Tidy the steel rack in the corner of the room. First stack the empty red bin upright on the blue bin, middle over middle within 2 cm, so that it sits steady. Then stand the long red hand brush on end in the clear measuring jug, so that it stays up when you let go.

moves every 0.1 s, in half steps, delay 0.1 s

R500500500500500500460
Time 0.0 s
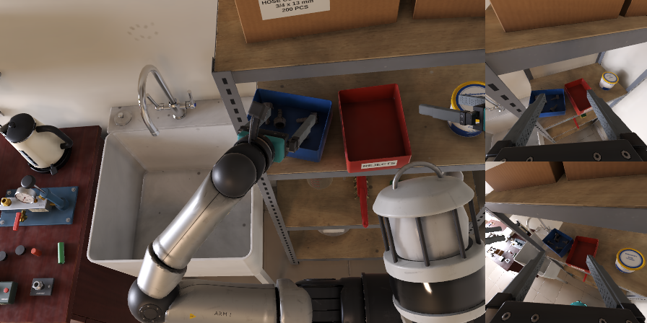C563 R552705369449563559586536535080e619723345 L484709373534558574593489465080e421708287

R490504498500494500500e502502498
R474510496498486498500e507500497
R460516495499478496500e507494495
R450522494499470496500e509496493
R448530493498466498500e509504493
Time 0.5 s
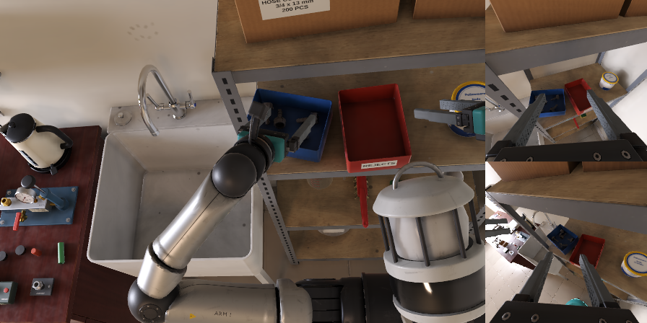C563 R546708368444564552582535546047e620723344 L484709373534558574593489465080e421708287

R455532492500466500500e500518500
R461540491502464500500
R469546493504464501500
R474552496506464501500
R480558497508466501500
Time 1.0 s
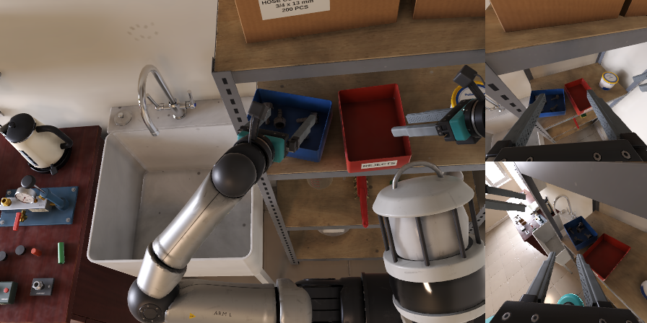C563 R534720366429564529560533573040e620733344 L484709373534558574593489465080e421708287

R484566499510466502500
R487572504510466502500
R490578511512466502500
R493586517512468502500
R498590524512472500500
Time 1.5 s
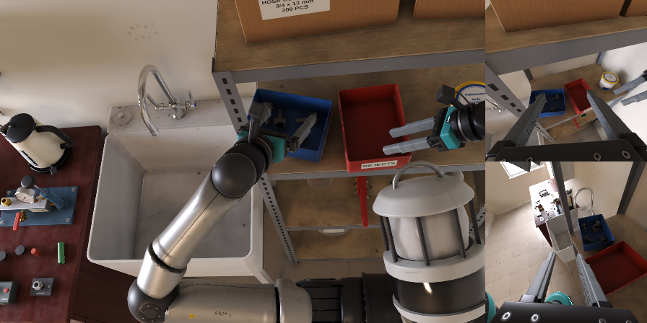C563 R531740368421560511533526591040e621752339 L484709373534558574593489465080e421708287

R501592529512474500500
R507594534514474498500
R513594535515476496500
R519592534513478496500
R525590533513480496500
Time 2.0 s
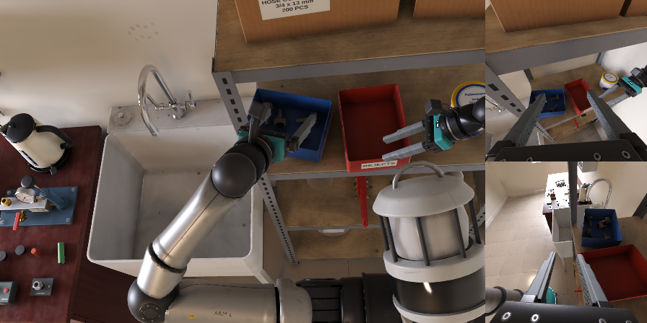C563 R533766377420560500511514598040e620763333 L484709373534558574593489465080e421708287

R530586529515482494500
R534584526515484492500
R535574522515486494500
R532562517513488494500
R521538510e497512493
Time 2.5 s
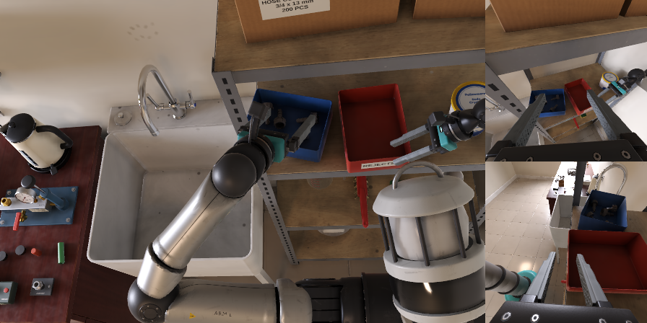C563 R541787384423564497497501600040e620767329 L484709373534558574593489465080e421708287

R508514503502498498500
hold
hold
hold
R498502502500500500492
R487512504500500498500
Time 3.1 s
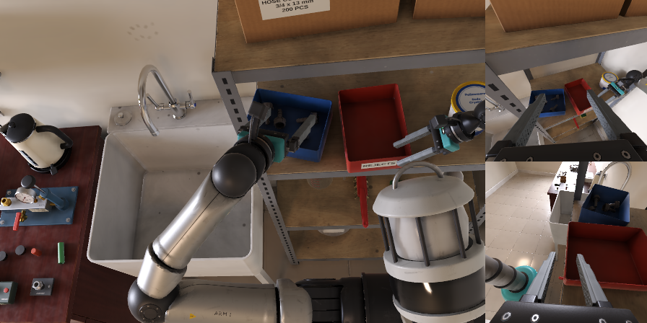C563 R542789384424565497496500600040e620769329 L484709373534558574593489465080e421708287

R475526506501502496500
R469538505
R469544505500500498500
R475540502
R482530501500500500468
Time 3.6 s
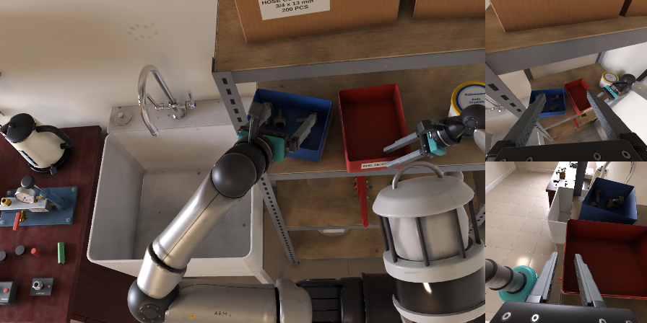C563 R535797385425566497496500600032e614772330 L484709373534558574593489465080e421708287

R490518498
R496506499
hold
hold
hold
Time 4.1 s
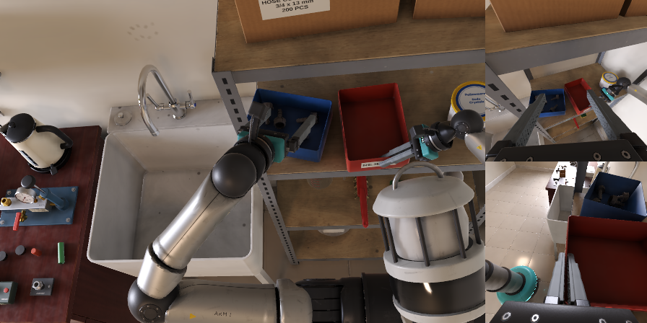C563 R533801385425566497496500600003e613773330 L484709373534558574593489465080e421708287

R500478500
R500454500
R500432502
R500422502
R493418503502502500500
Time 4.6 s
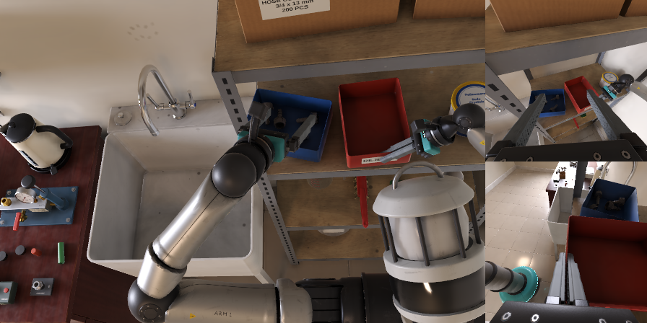C563 R533790385425566497496501600003e614768333 L484709373534558574593489465080e421708287

R485428506
R462450512502506502500
R438474518502510502500
R421492523502512500500
R413500526502514500500
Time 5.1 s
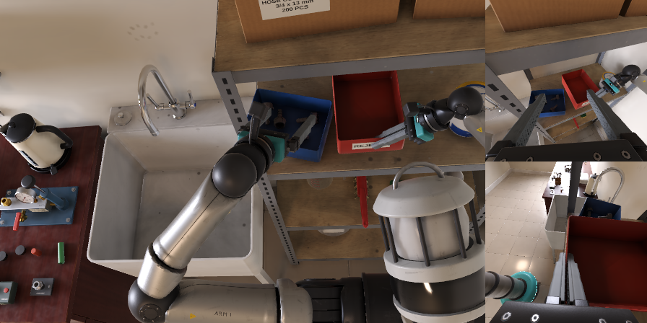C563 R523777388425566501502501600003e607763341 L484709373534558574593489466080e421708287

R409502525502516500500
R407500525502518500500e430502521
R405498525502518500500
R405500521502518500500
R404500519502518500500
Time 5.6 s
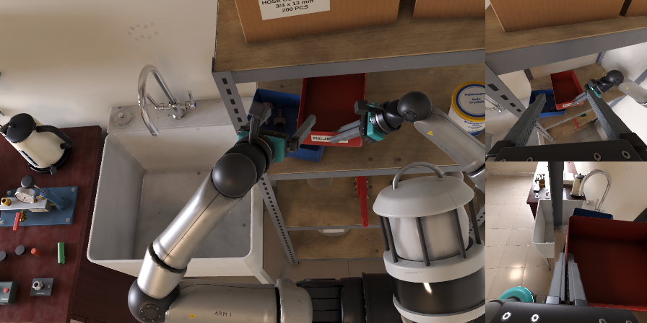C563 R500777394426567512516501599003e591763345 L484709373534558574593489466080e422708287

R402498514502516500500
R402498506502516500500
R405498498504516501500
R418498493504512501500
R437496492502510500500
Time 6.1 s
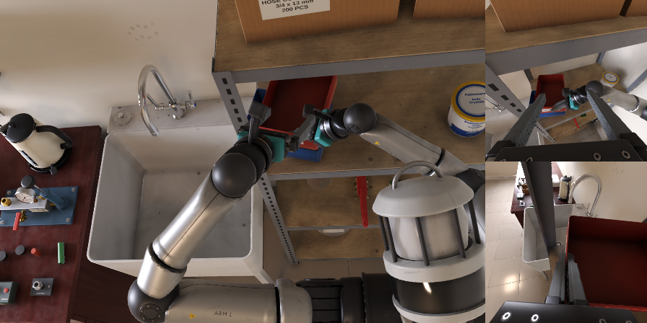C563 R471777396429566524533500595003e566758347 L484709373534558574593489466080e422708287

R466498496
hold
R502500500
hold
hold
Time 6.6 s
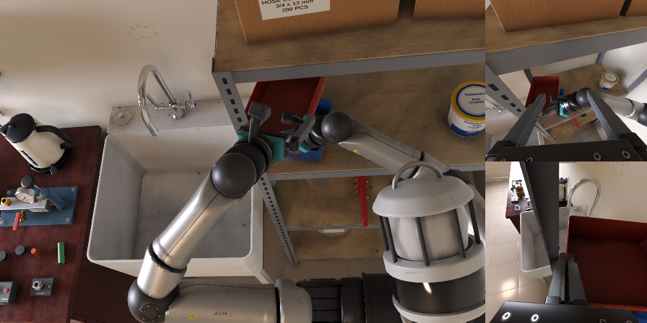C563 R464776395430566527536500593003e563757346 L484709373534558574593489466080e422708287

R498504498
R498512498
R498518498
R500520498
R500518498
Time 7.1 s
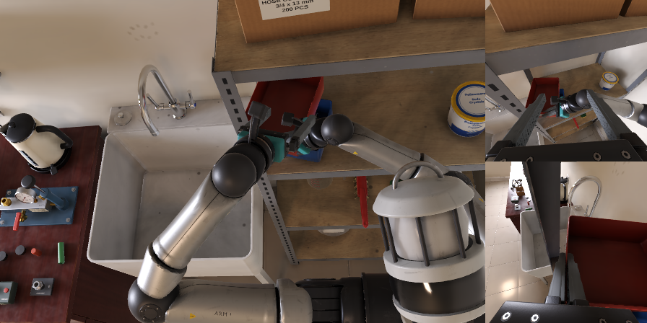C563 R464779394430566526536500593003e563758346 L484709373534558574593489465080e422708287

R498514498
hold
hold
hold
hold
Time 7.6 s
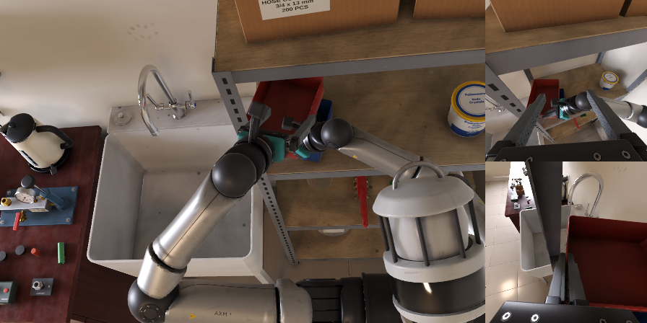C563 R464782394430566527536500593003e563759345 L484709373534558574593489465080e422708287

hold
hold
R500500500500500500520
hold
hold
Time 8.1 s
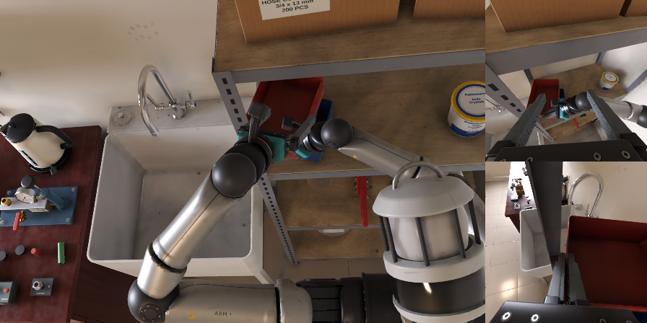C563 R464782394430566526536501593013e563759345 L484709373534558574593489465080e422708287

hold
R506490499502500500517
R515470494e512500504
R528454488e521498506
R537446482502500500500
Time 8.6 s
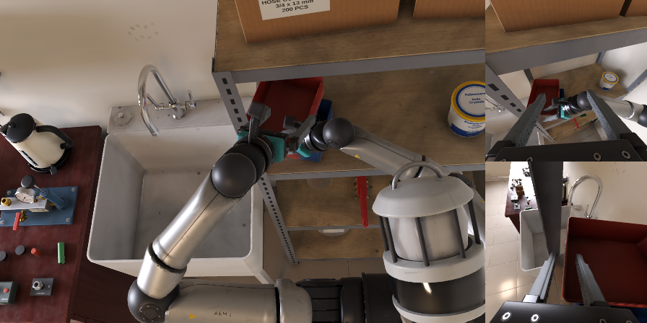C563 R466777393430566527536500593040e566759346 L484709373534558574593489465080e421708287

R549454476506500501512
R558472467510498504500
R561500459511496506500
R560528457513496508500
R550554458511496508500
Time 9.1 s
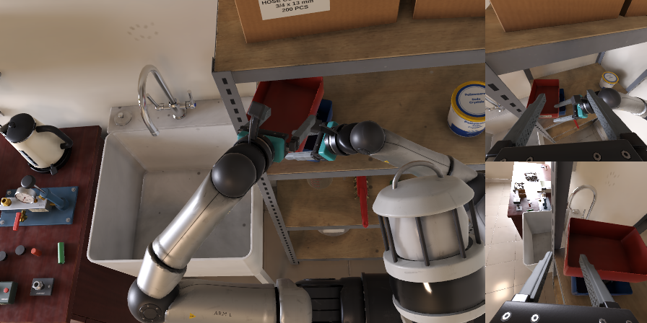C563 R481771385427561531535493594052e584767343 L484709373534558574593489465080e421708287

R541574462507496507500
R532584467505494509500
R530592468502494511500
R529596470500494512500
R527596470498494514500
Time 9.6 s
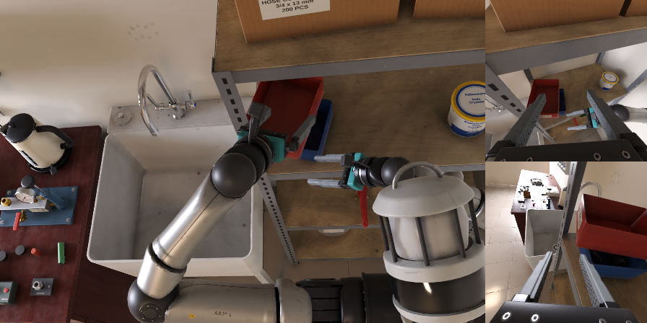C563 R491790376421553532532491594052e597779331 L484709373534558574593489465080e421708287

R529594474493496515500
R528592476491498515500
R530590481489500516500
R529588483487504516500
R528578488487508516500
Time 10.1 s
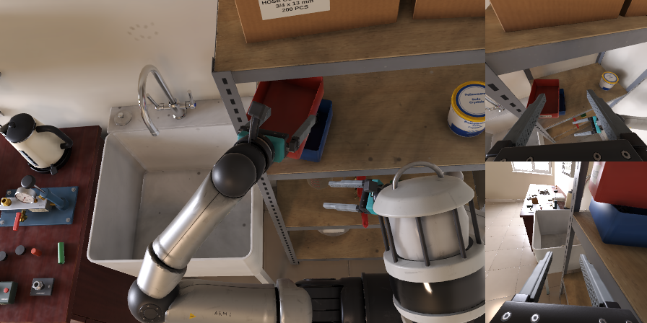C563 R500818369413542526530503595052e609785317 L484709373534558574593489465080e421708287

R522564491488508514500
R514544498490508509500
R506520499
hold
hold
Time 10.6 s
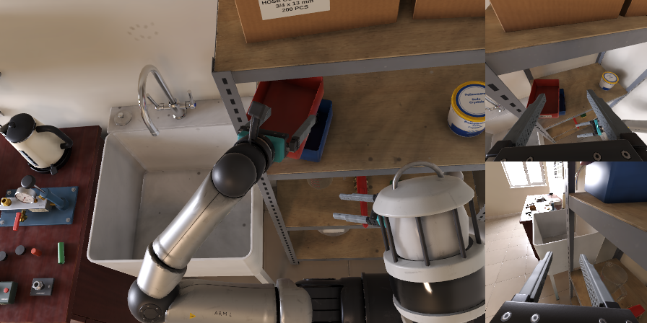C563 R504830368411537528535514593052e610786314 L484709373534558574593489465080e421708287

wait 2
R500500500 L500502500
R500506500e502506500 L500506500e500508500
R500514500e502516500 L500514500e500514500
R500520500e502522500 L500522500e500520498
R500526500e502528500 L500526500e500526500
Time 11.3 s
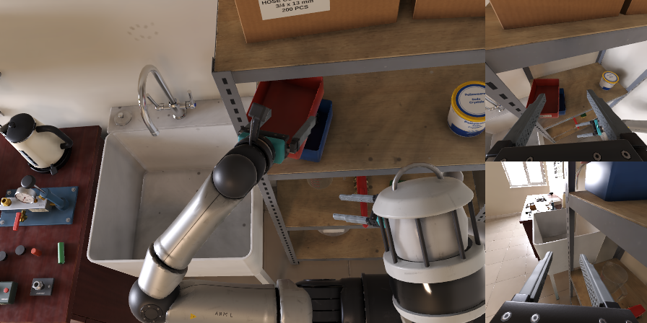C563 R504832368411537528535514593052e610789314 L484711373534558574593489465080e421711287

R500534500e500534500 L500534500e500534500
R500542500e498540500 L500540500e500542500
R500548502e496544497 L500546500e498546502
R500550500e494544497 L500550500e498548502
R500546500e496542497 L500546500e498546502
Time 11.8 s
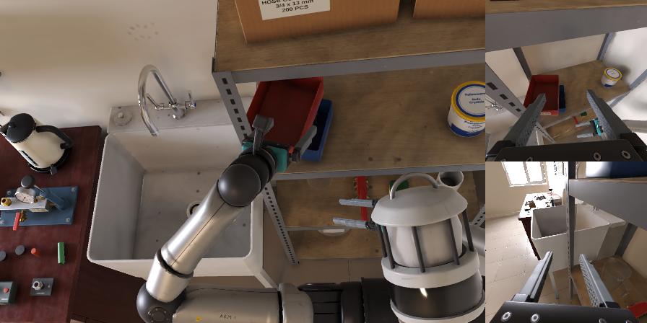C563 R504843368411537528535514593052e609800314 L484722373534558574593489466080e421723288

R500540500e500540500 L500540500e500540500
R500538500e502540500 L500538500e500538498
R500542500e500542500 L500542500e500542500
R500544500e500542500 L500544500e500544500
R500544500e500542500 L500544500e500542500
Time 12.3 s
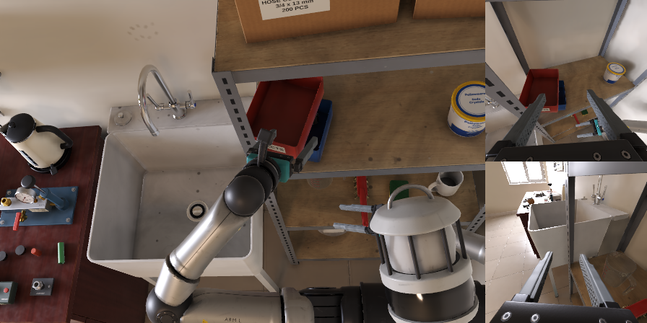C563 R504854368411537528535514593052e609809314 L484733373534557574593489465080e421732288

R500540500e502540500 L500538500e500540500
R500540500e500540500 L500538500e500540500
R500540500e500540500 L500540500e500540500
R500538500e500540500 L500540500e500538498
R500536500e502538500 L500538500e500538498
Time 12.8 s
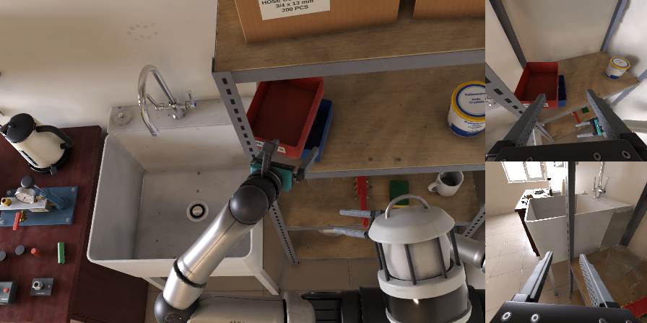C563 R504866368411537528535514593052e609823314 L484745373534558574593489465080e421746288

R502542500e500540500 L500540500e500542500
R500542500e500542500 L500542500e500542500
R500540500e500540500 L500540500e500540500
R500538500e500538500 L500538500e500538500
R500538500e500538500 L500538500e500538500
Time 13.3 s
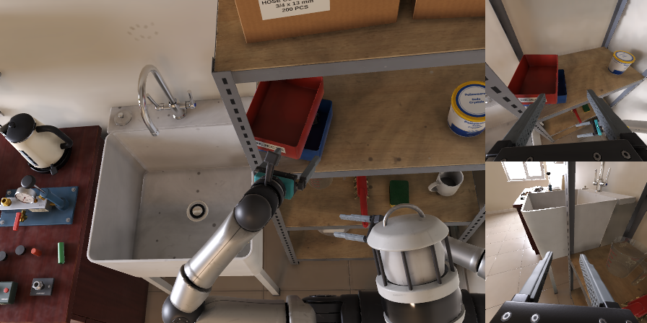C563 R504878368411537528535514593052e609834314 L484756373534557574593489465080e421757288

R500538500e500538500 L500538500e500538500
R500538500e500538500 L500538500e500538500
R500538500e502538500 L500538500e500536498
R500540500e500540500 L500540500e500540500
R500540500e502540500 L500538500e500540500
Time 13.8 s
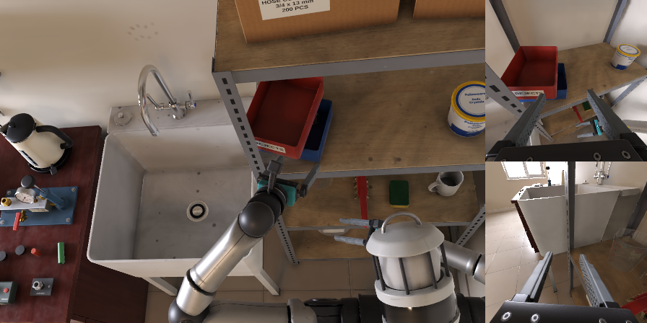C563 R504887368411537528535514593052e609843314 L484766373534558574593489465080e421765288

R500540500e502540500 L500540500e500540500
R500540500e500540500 L500540500e500540500
R500540500e500540500 L500540500e500540500
R500542500e500540500 L500542500e500542500
R500542500e500542500 L500542500e500542500
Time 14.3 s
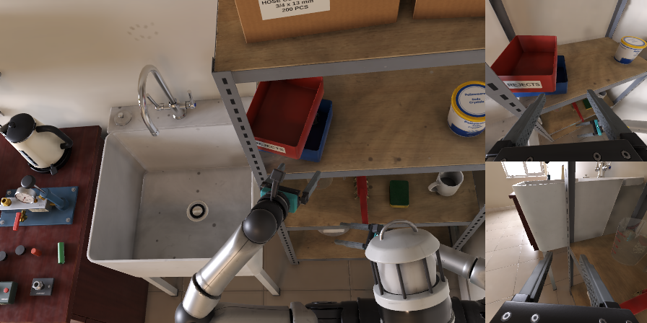C563 R504899368411537528535514593052e609856314 L484778373534557574593489465080e421779288

R500540500e500542500 L500542500e500540498
R500542500e500542500 L500542500e500540498
R500542500e500542500 L500542500e500542500
R500540500e500540500 L500540500e500542500
R500538500e502538502 L500538500e500538500
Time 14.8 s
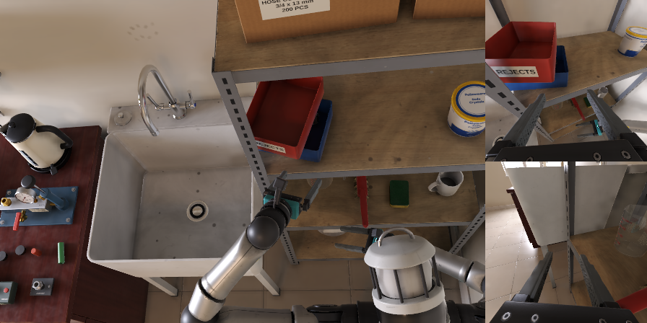C563 R504910368411537528535514593052e609865314 L484789373534557574593489465080e421788288

R500534500e504536503 L500534500e502534498
R500528500e507534505 L500528500e503528496
R500520500e505524505 L500520498e502520498
R502514502e502514500 L500512500
hold
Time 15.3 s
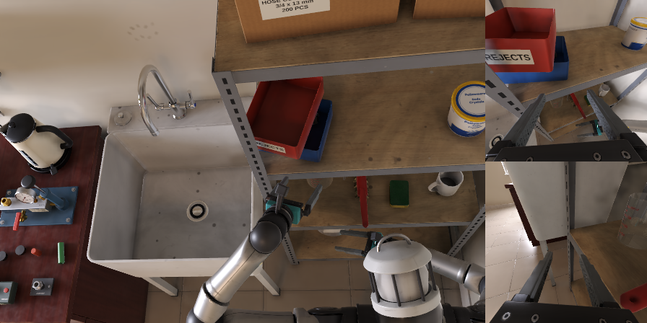C563 R504918368411537528535514593052e610875315 L484797373534558574593489465080e422797287

hold
hold
hold
R498500500
R496494501500502502500
R489484506499502506500e497498508
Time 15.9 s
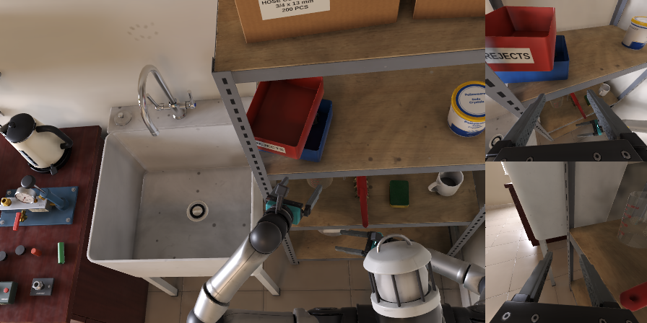C563 R504919368411537528535514593052e610875315 L484798373534558574593489465080e422797287

R480472513498504512500e493496515
R473460518497508516500e490492521
R466450521495510519500e488490524
R463442526492512521500e485488530
R465440531490514521500e484484534
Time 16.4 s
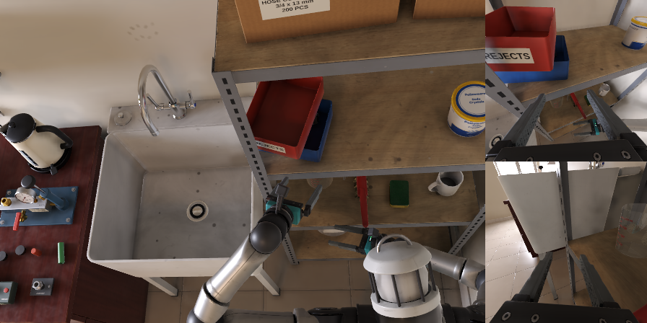C563 R497908372409526533539523589052e607873321 L484798373534558574593489465080e422797287

R464438535488516522500e482480537
R467444537487520520500e479478541
R473454540483522517500e479474543
R479468539480524511500e476468545
R483478540477526506500
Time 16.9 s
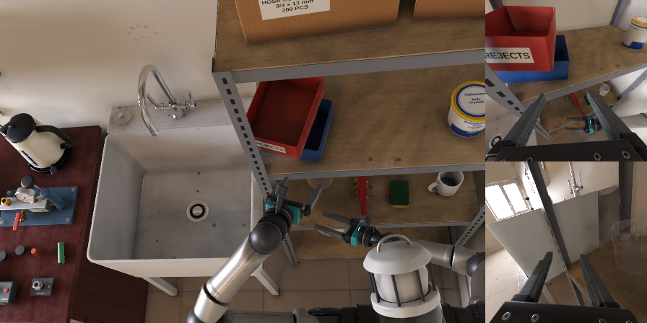C563 R488894382413515546548542577052e601866332 L484798373534558574593489465080e422797287

R492494537476528500500
R504510535475528494500
R515524531474530486500e475452542
R528536527475530480500e475448542
R539544523476530474500e473448538
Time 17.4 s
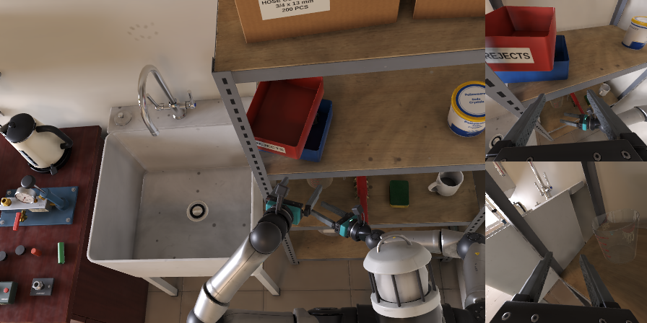C563 R488896391429533562568553551052e594854344 L484798373534558574593489466080e422797287

R554546517479532468500e474448532
R565544513482530465500e477448529
R574542508484528463500e480450525
R578536505486526461500e478454521
R579526503488524464500e481458517
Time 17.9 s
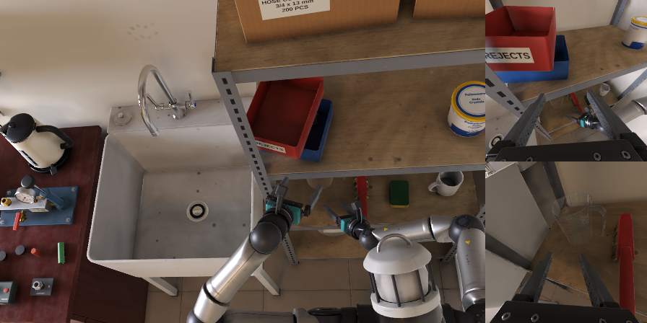C563 R505908395463562569592533521052e588840351 L484798373534558574593489465080e422797287

R577518501489522466500e484464513
R571512500493520468500e484466512
R559506498494516475500e487474508
R547502498495512481500e489478506
R533500499496510485500
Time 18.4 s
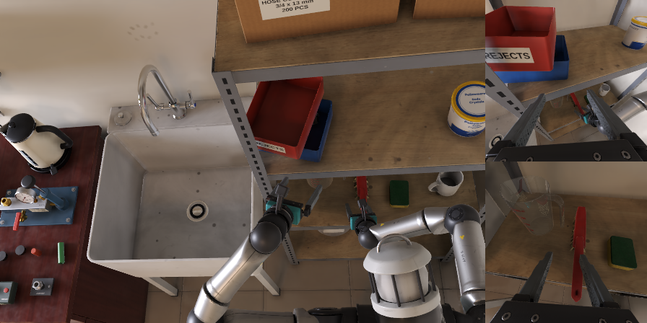C563 R524912395495573569600505502052e585832354 L484798373534558574593489465080e422797287

R516500499
hold
R502500500
hold
hold
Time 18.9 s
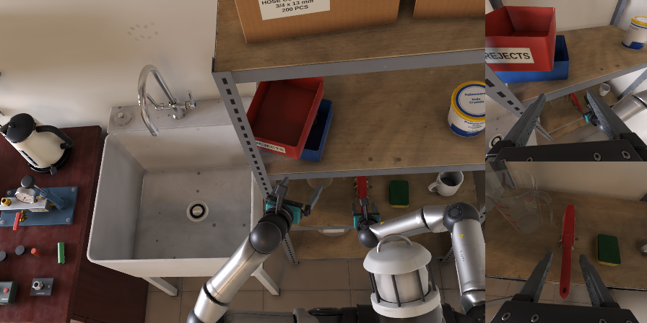C563 R528912395501573568600500499052e584831354 L484798373534558574593489465080e422797287

R501512504
R502526511
R504538515500502498500
R505542519
R505540521
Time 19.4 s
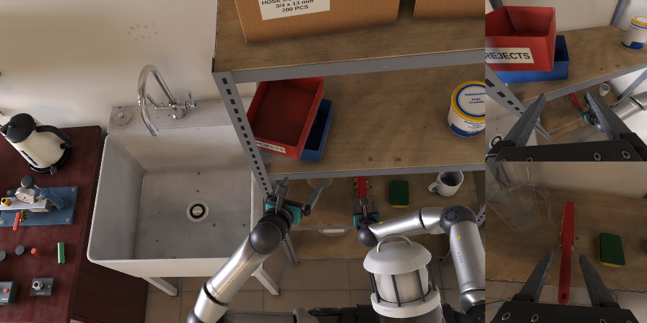C563 R528918398502573568600500498052e583834353 L484798373534558574593489465080e422797287

R503536521
R501528516
R500520512500500500460
R501510508500500500460
R500504502500500500460
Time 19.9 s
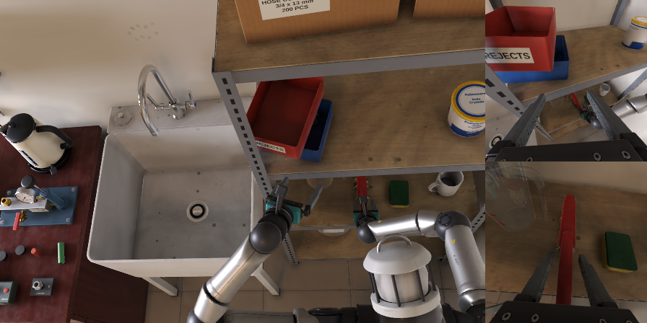C563 R529926403502573568600500497040e580841351 L484798373534558574593489465080e422797287

R500502500500500500461
hold
hold
hold
hold
R500480500500502502500
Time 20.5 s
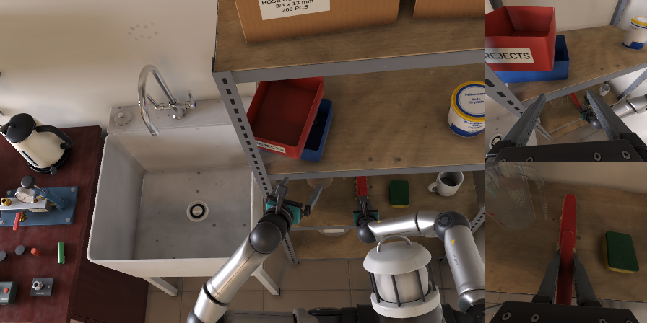C563 R529926403502573568600500498022e580841351 L484798373534558574593489465080e422797287

R500458502501504506500
R497438508503512519500
R493430507505524531500e529468507
R492428509505532541500
R490434509504536547500
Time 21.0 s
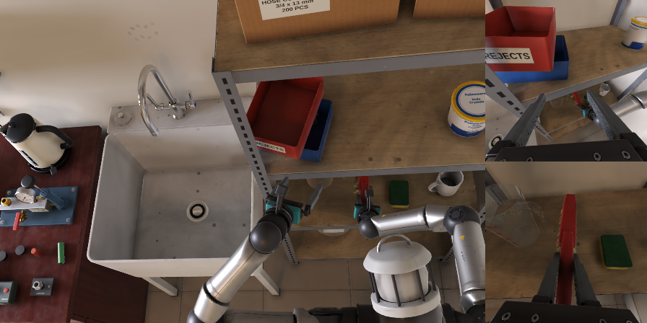C563 R527911404497573568596521481022e587834353 L484798373534558574593489465080e421797287

R492434511504538551500
R490434511504538551500
R489436508504536551500
R489440506504534551500
R489442506504534549500
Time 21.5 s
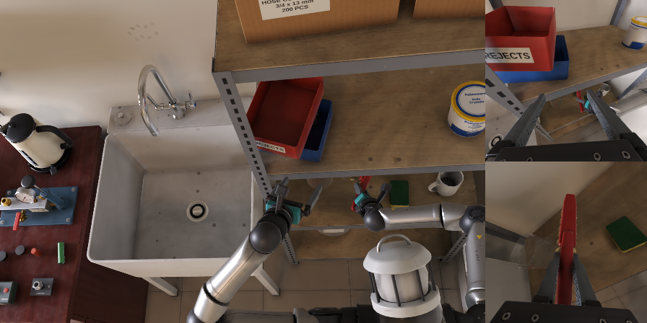C563 R525893406487569571562562452022e597834351 L484798373534558574593489465080e421797287

R489442506502532549500
R487444506502530551500
R487444506502530551500
R485444506500528551500e507510495
R483444505500528551500e507510495
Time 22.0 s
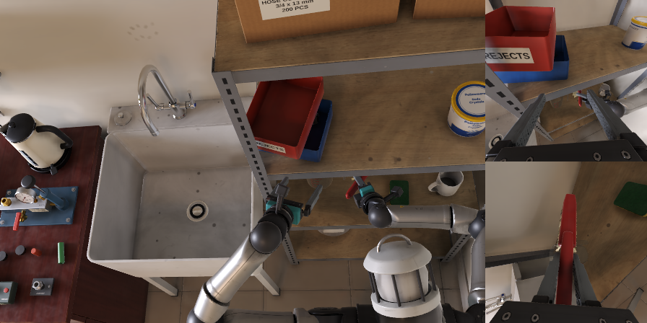C563 R521878408478562576511579439022e601837349 L484798373534558574593489465080e421797287

R483446505499526553500
R483448505499526553500
R481448507499524553500
R477450506499524555500
R475454506497522556500
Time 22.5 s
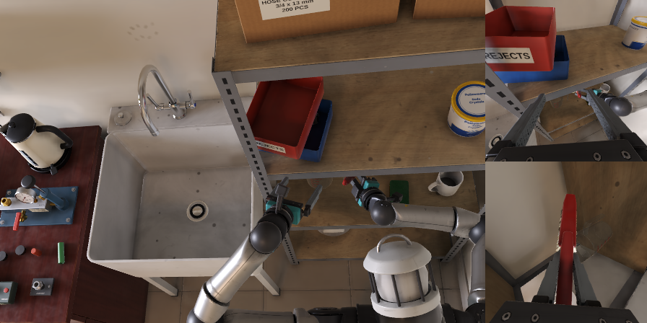C563 R516863409468550580457568440022e601844347 L484798373534558574593489465080e421797287

R474456508494520558500
R472460510494518558500
R470468509493518556500e477530490
R468476509491516555500
R466482511489512555500
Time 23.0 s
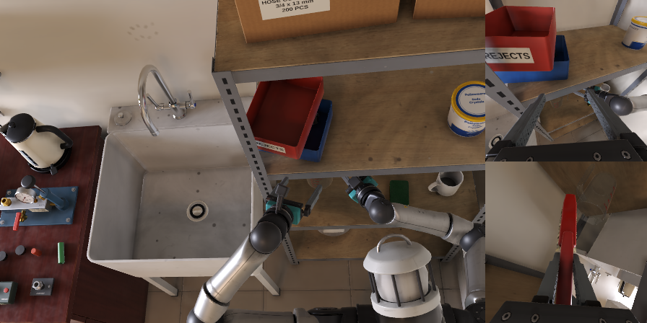C563 R508854412458537583420527447022e595853344 L484798373534558574593489465080e421797287

R472490510488510547500
R476494508490508537500
R487496504495504519500
hold
R500498500502500502500
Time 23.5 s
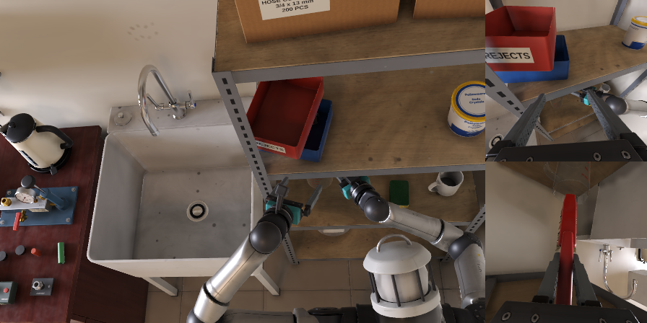C563 R503852413453532582413500450022e590858341 L484798373534558574593489465080e422797287

hold
hold
R494514509496500497500
R488530522493500495500
R483544532489500492500
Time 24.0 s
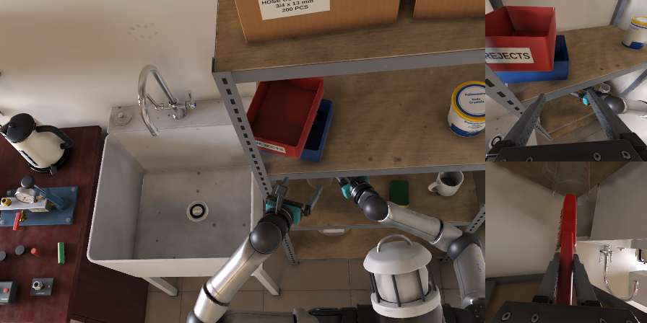C563 R502855415453534582413500450022e589858341 L484798373534558574593489465080e421797287

R482554538485500491500
R479564539482500489500
R479568539478500488500
R480568537476500488500
R482566534478500488500
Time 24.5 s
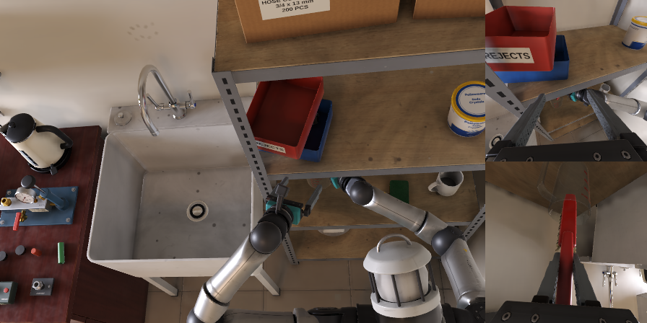C563 R496873426458554573413500450022e576852345 L484798373534558574593489466080e421797287

R485564530478500486500
R486558526478500486500
R489546520481500491500
R491534515487500494500
R496524512491500494500
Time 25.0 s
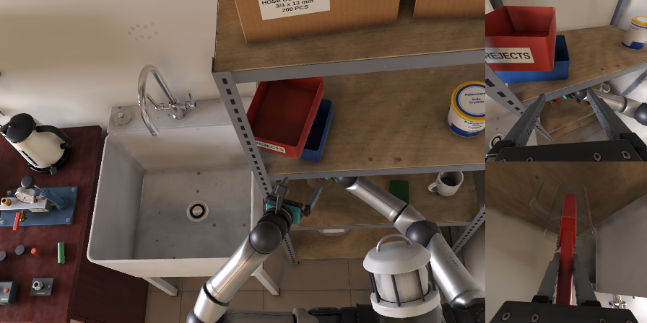C563 R492887433464570562413500450022e562844347 L484798373534558574593489466080e421797287

R497514506495500495500
R500508502
hold
hold
R500500500498502500517
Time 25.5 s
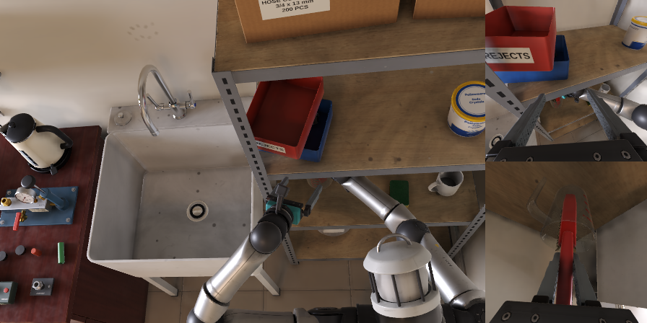C563 R491890434466573560413500450022e554839346 L484798373534558574593489466080e421797287

hold
R500500500500500500500
hold
R502500498500500500517
R509494485
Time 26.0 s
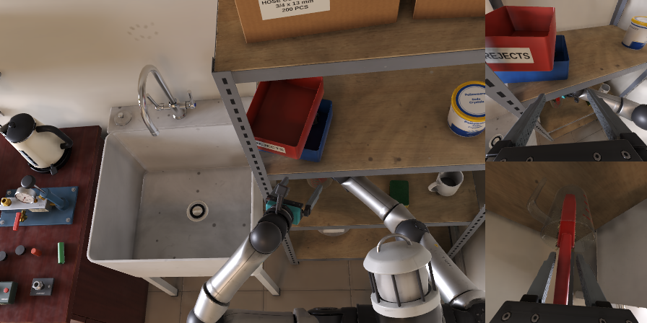C563 R491890434466573559413500450043e553839346 L484798373534558574593489465080e421797287

R517490468e571538510
R526488452
R532488438
R536488431
R541492424
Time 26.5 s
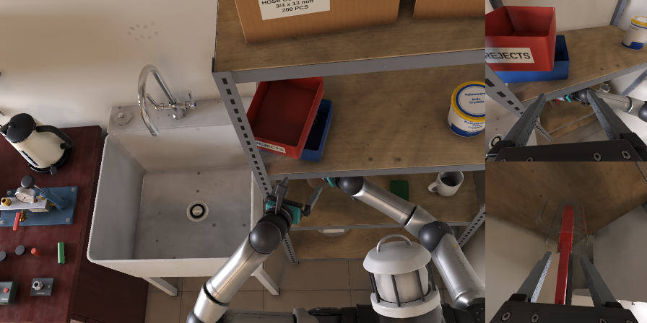C563 R499886420466573560413500451056e575850346 L484798373534558574593489465080e421797287

R541494424
R535496433
R524498453
R510498479
hold
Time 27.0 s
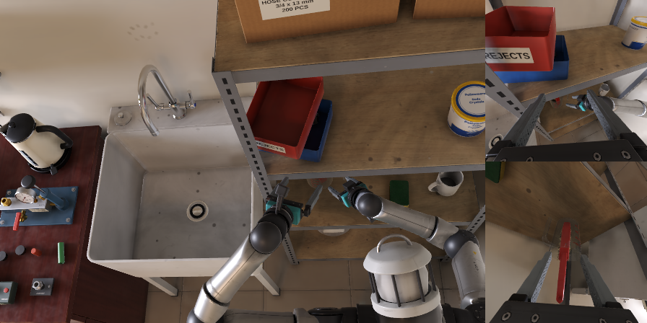C563 R508886406466573559413500451056e588857343 L484798373534558574593489465080e421797287

hold
hold
R500500500
hold
hold
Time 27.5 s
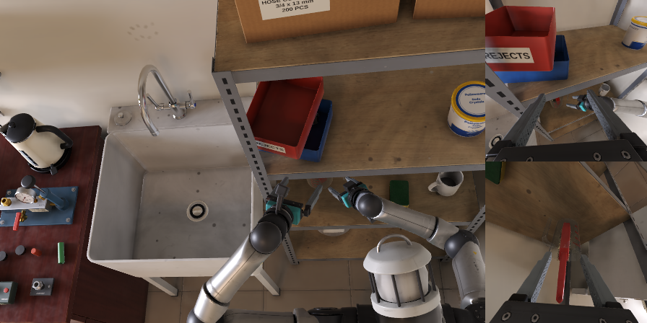C563 R507885406466573559413500450056e588857343 L484798373534558574593489465080e422797287

hold
hold
hold
hold
hold
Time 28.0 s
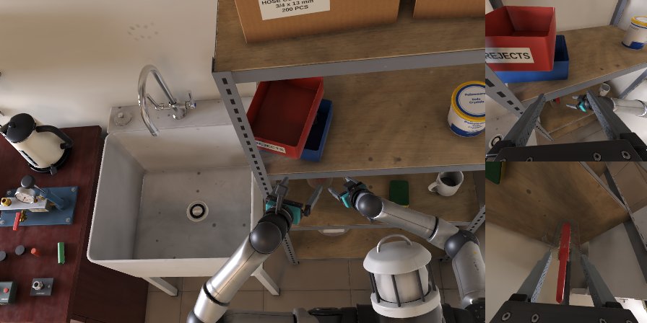C563 R507885406466573559413500450056e588857343 L484798373534558574593489465080e422797287

done
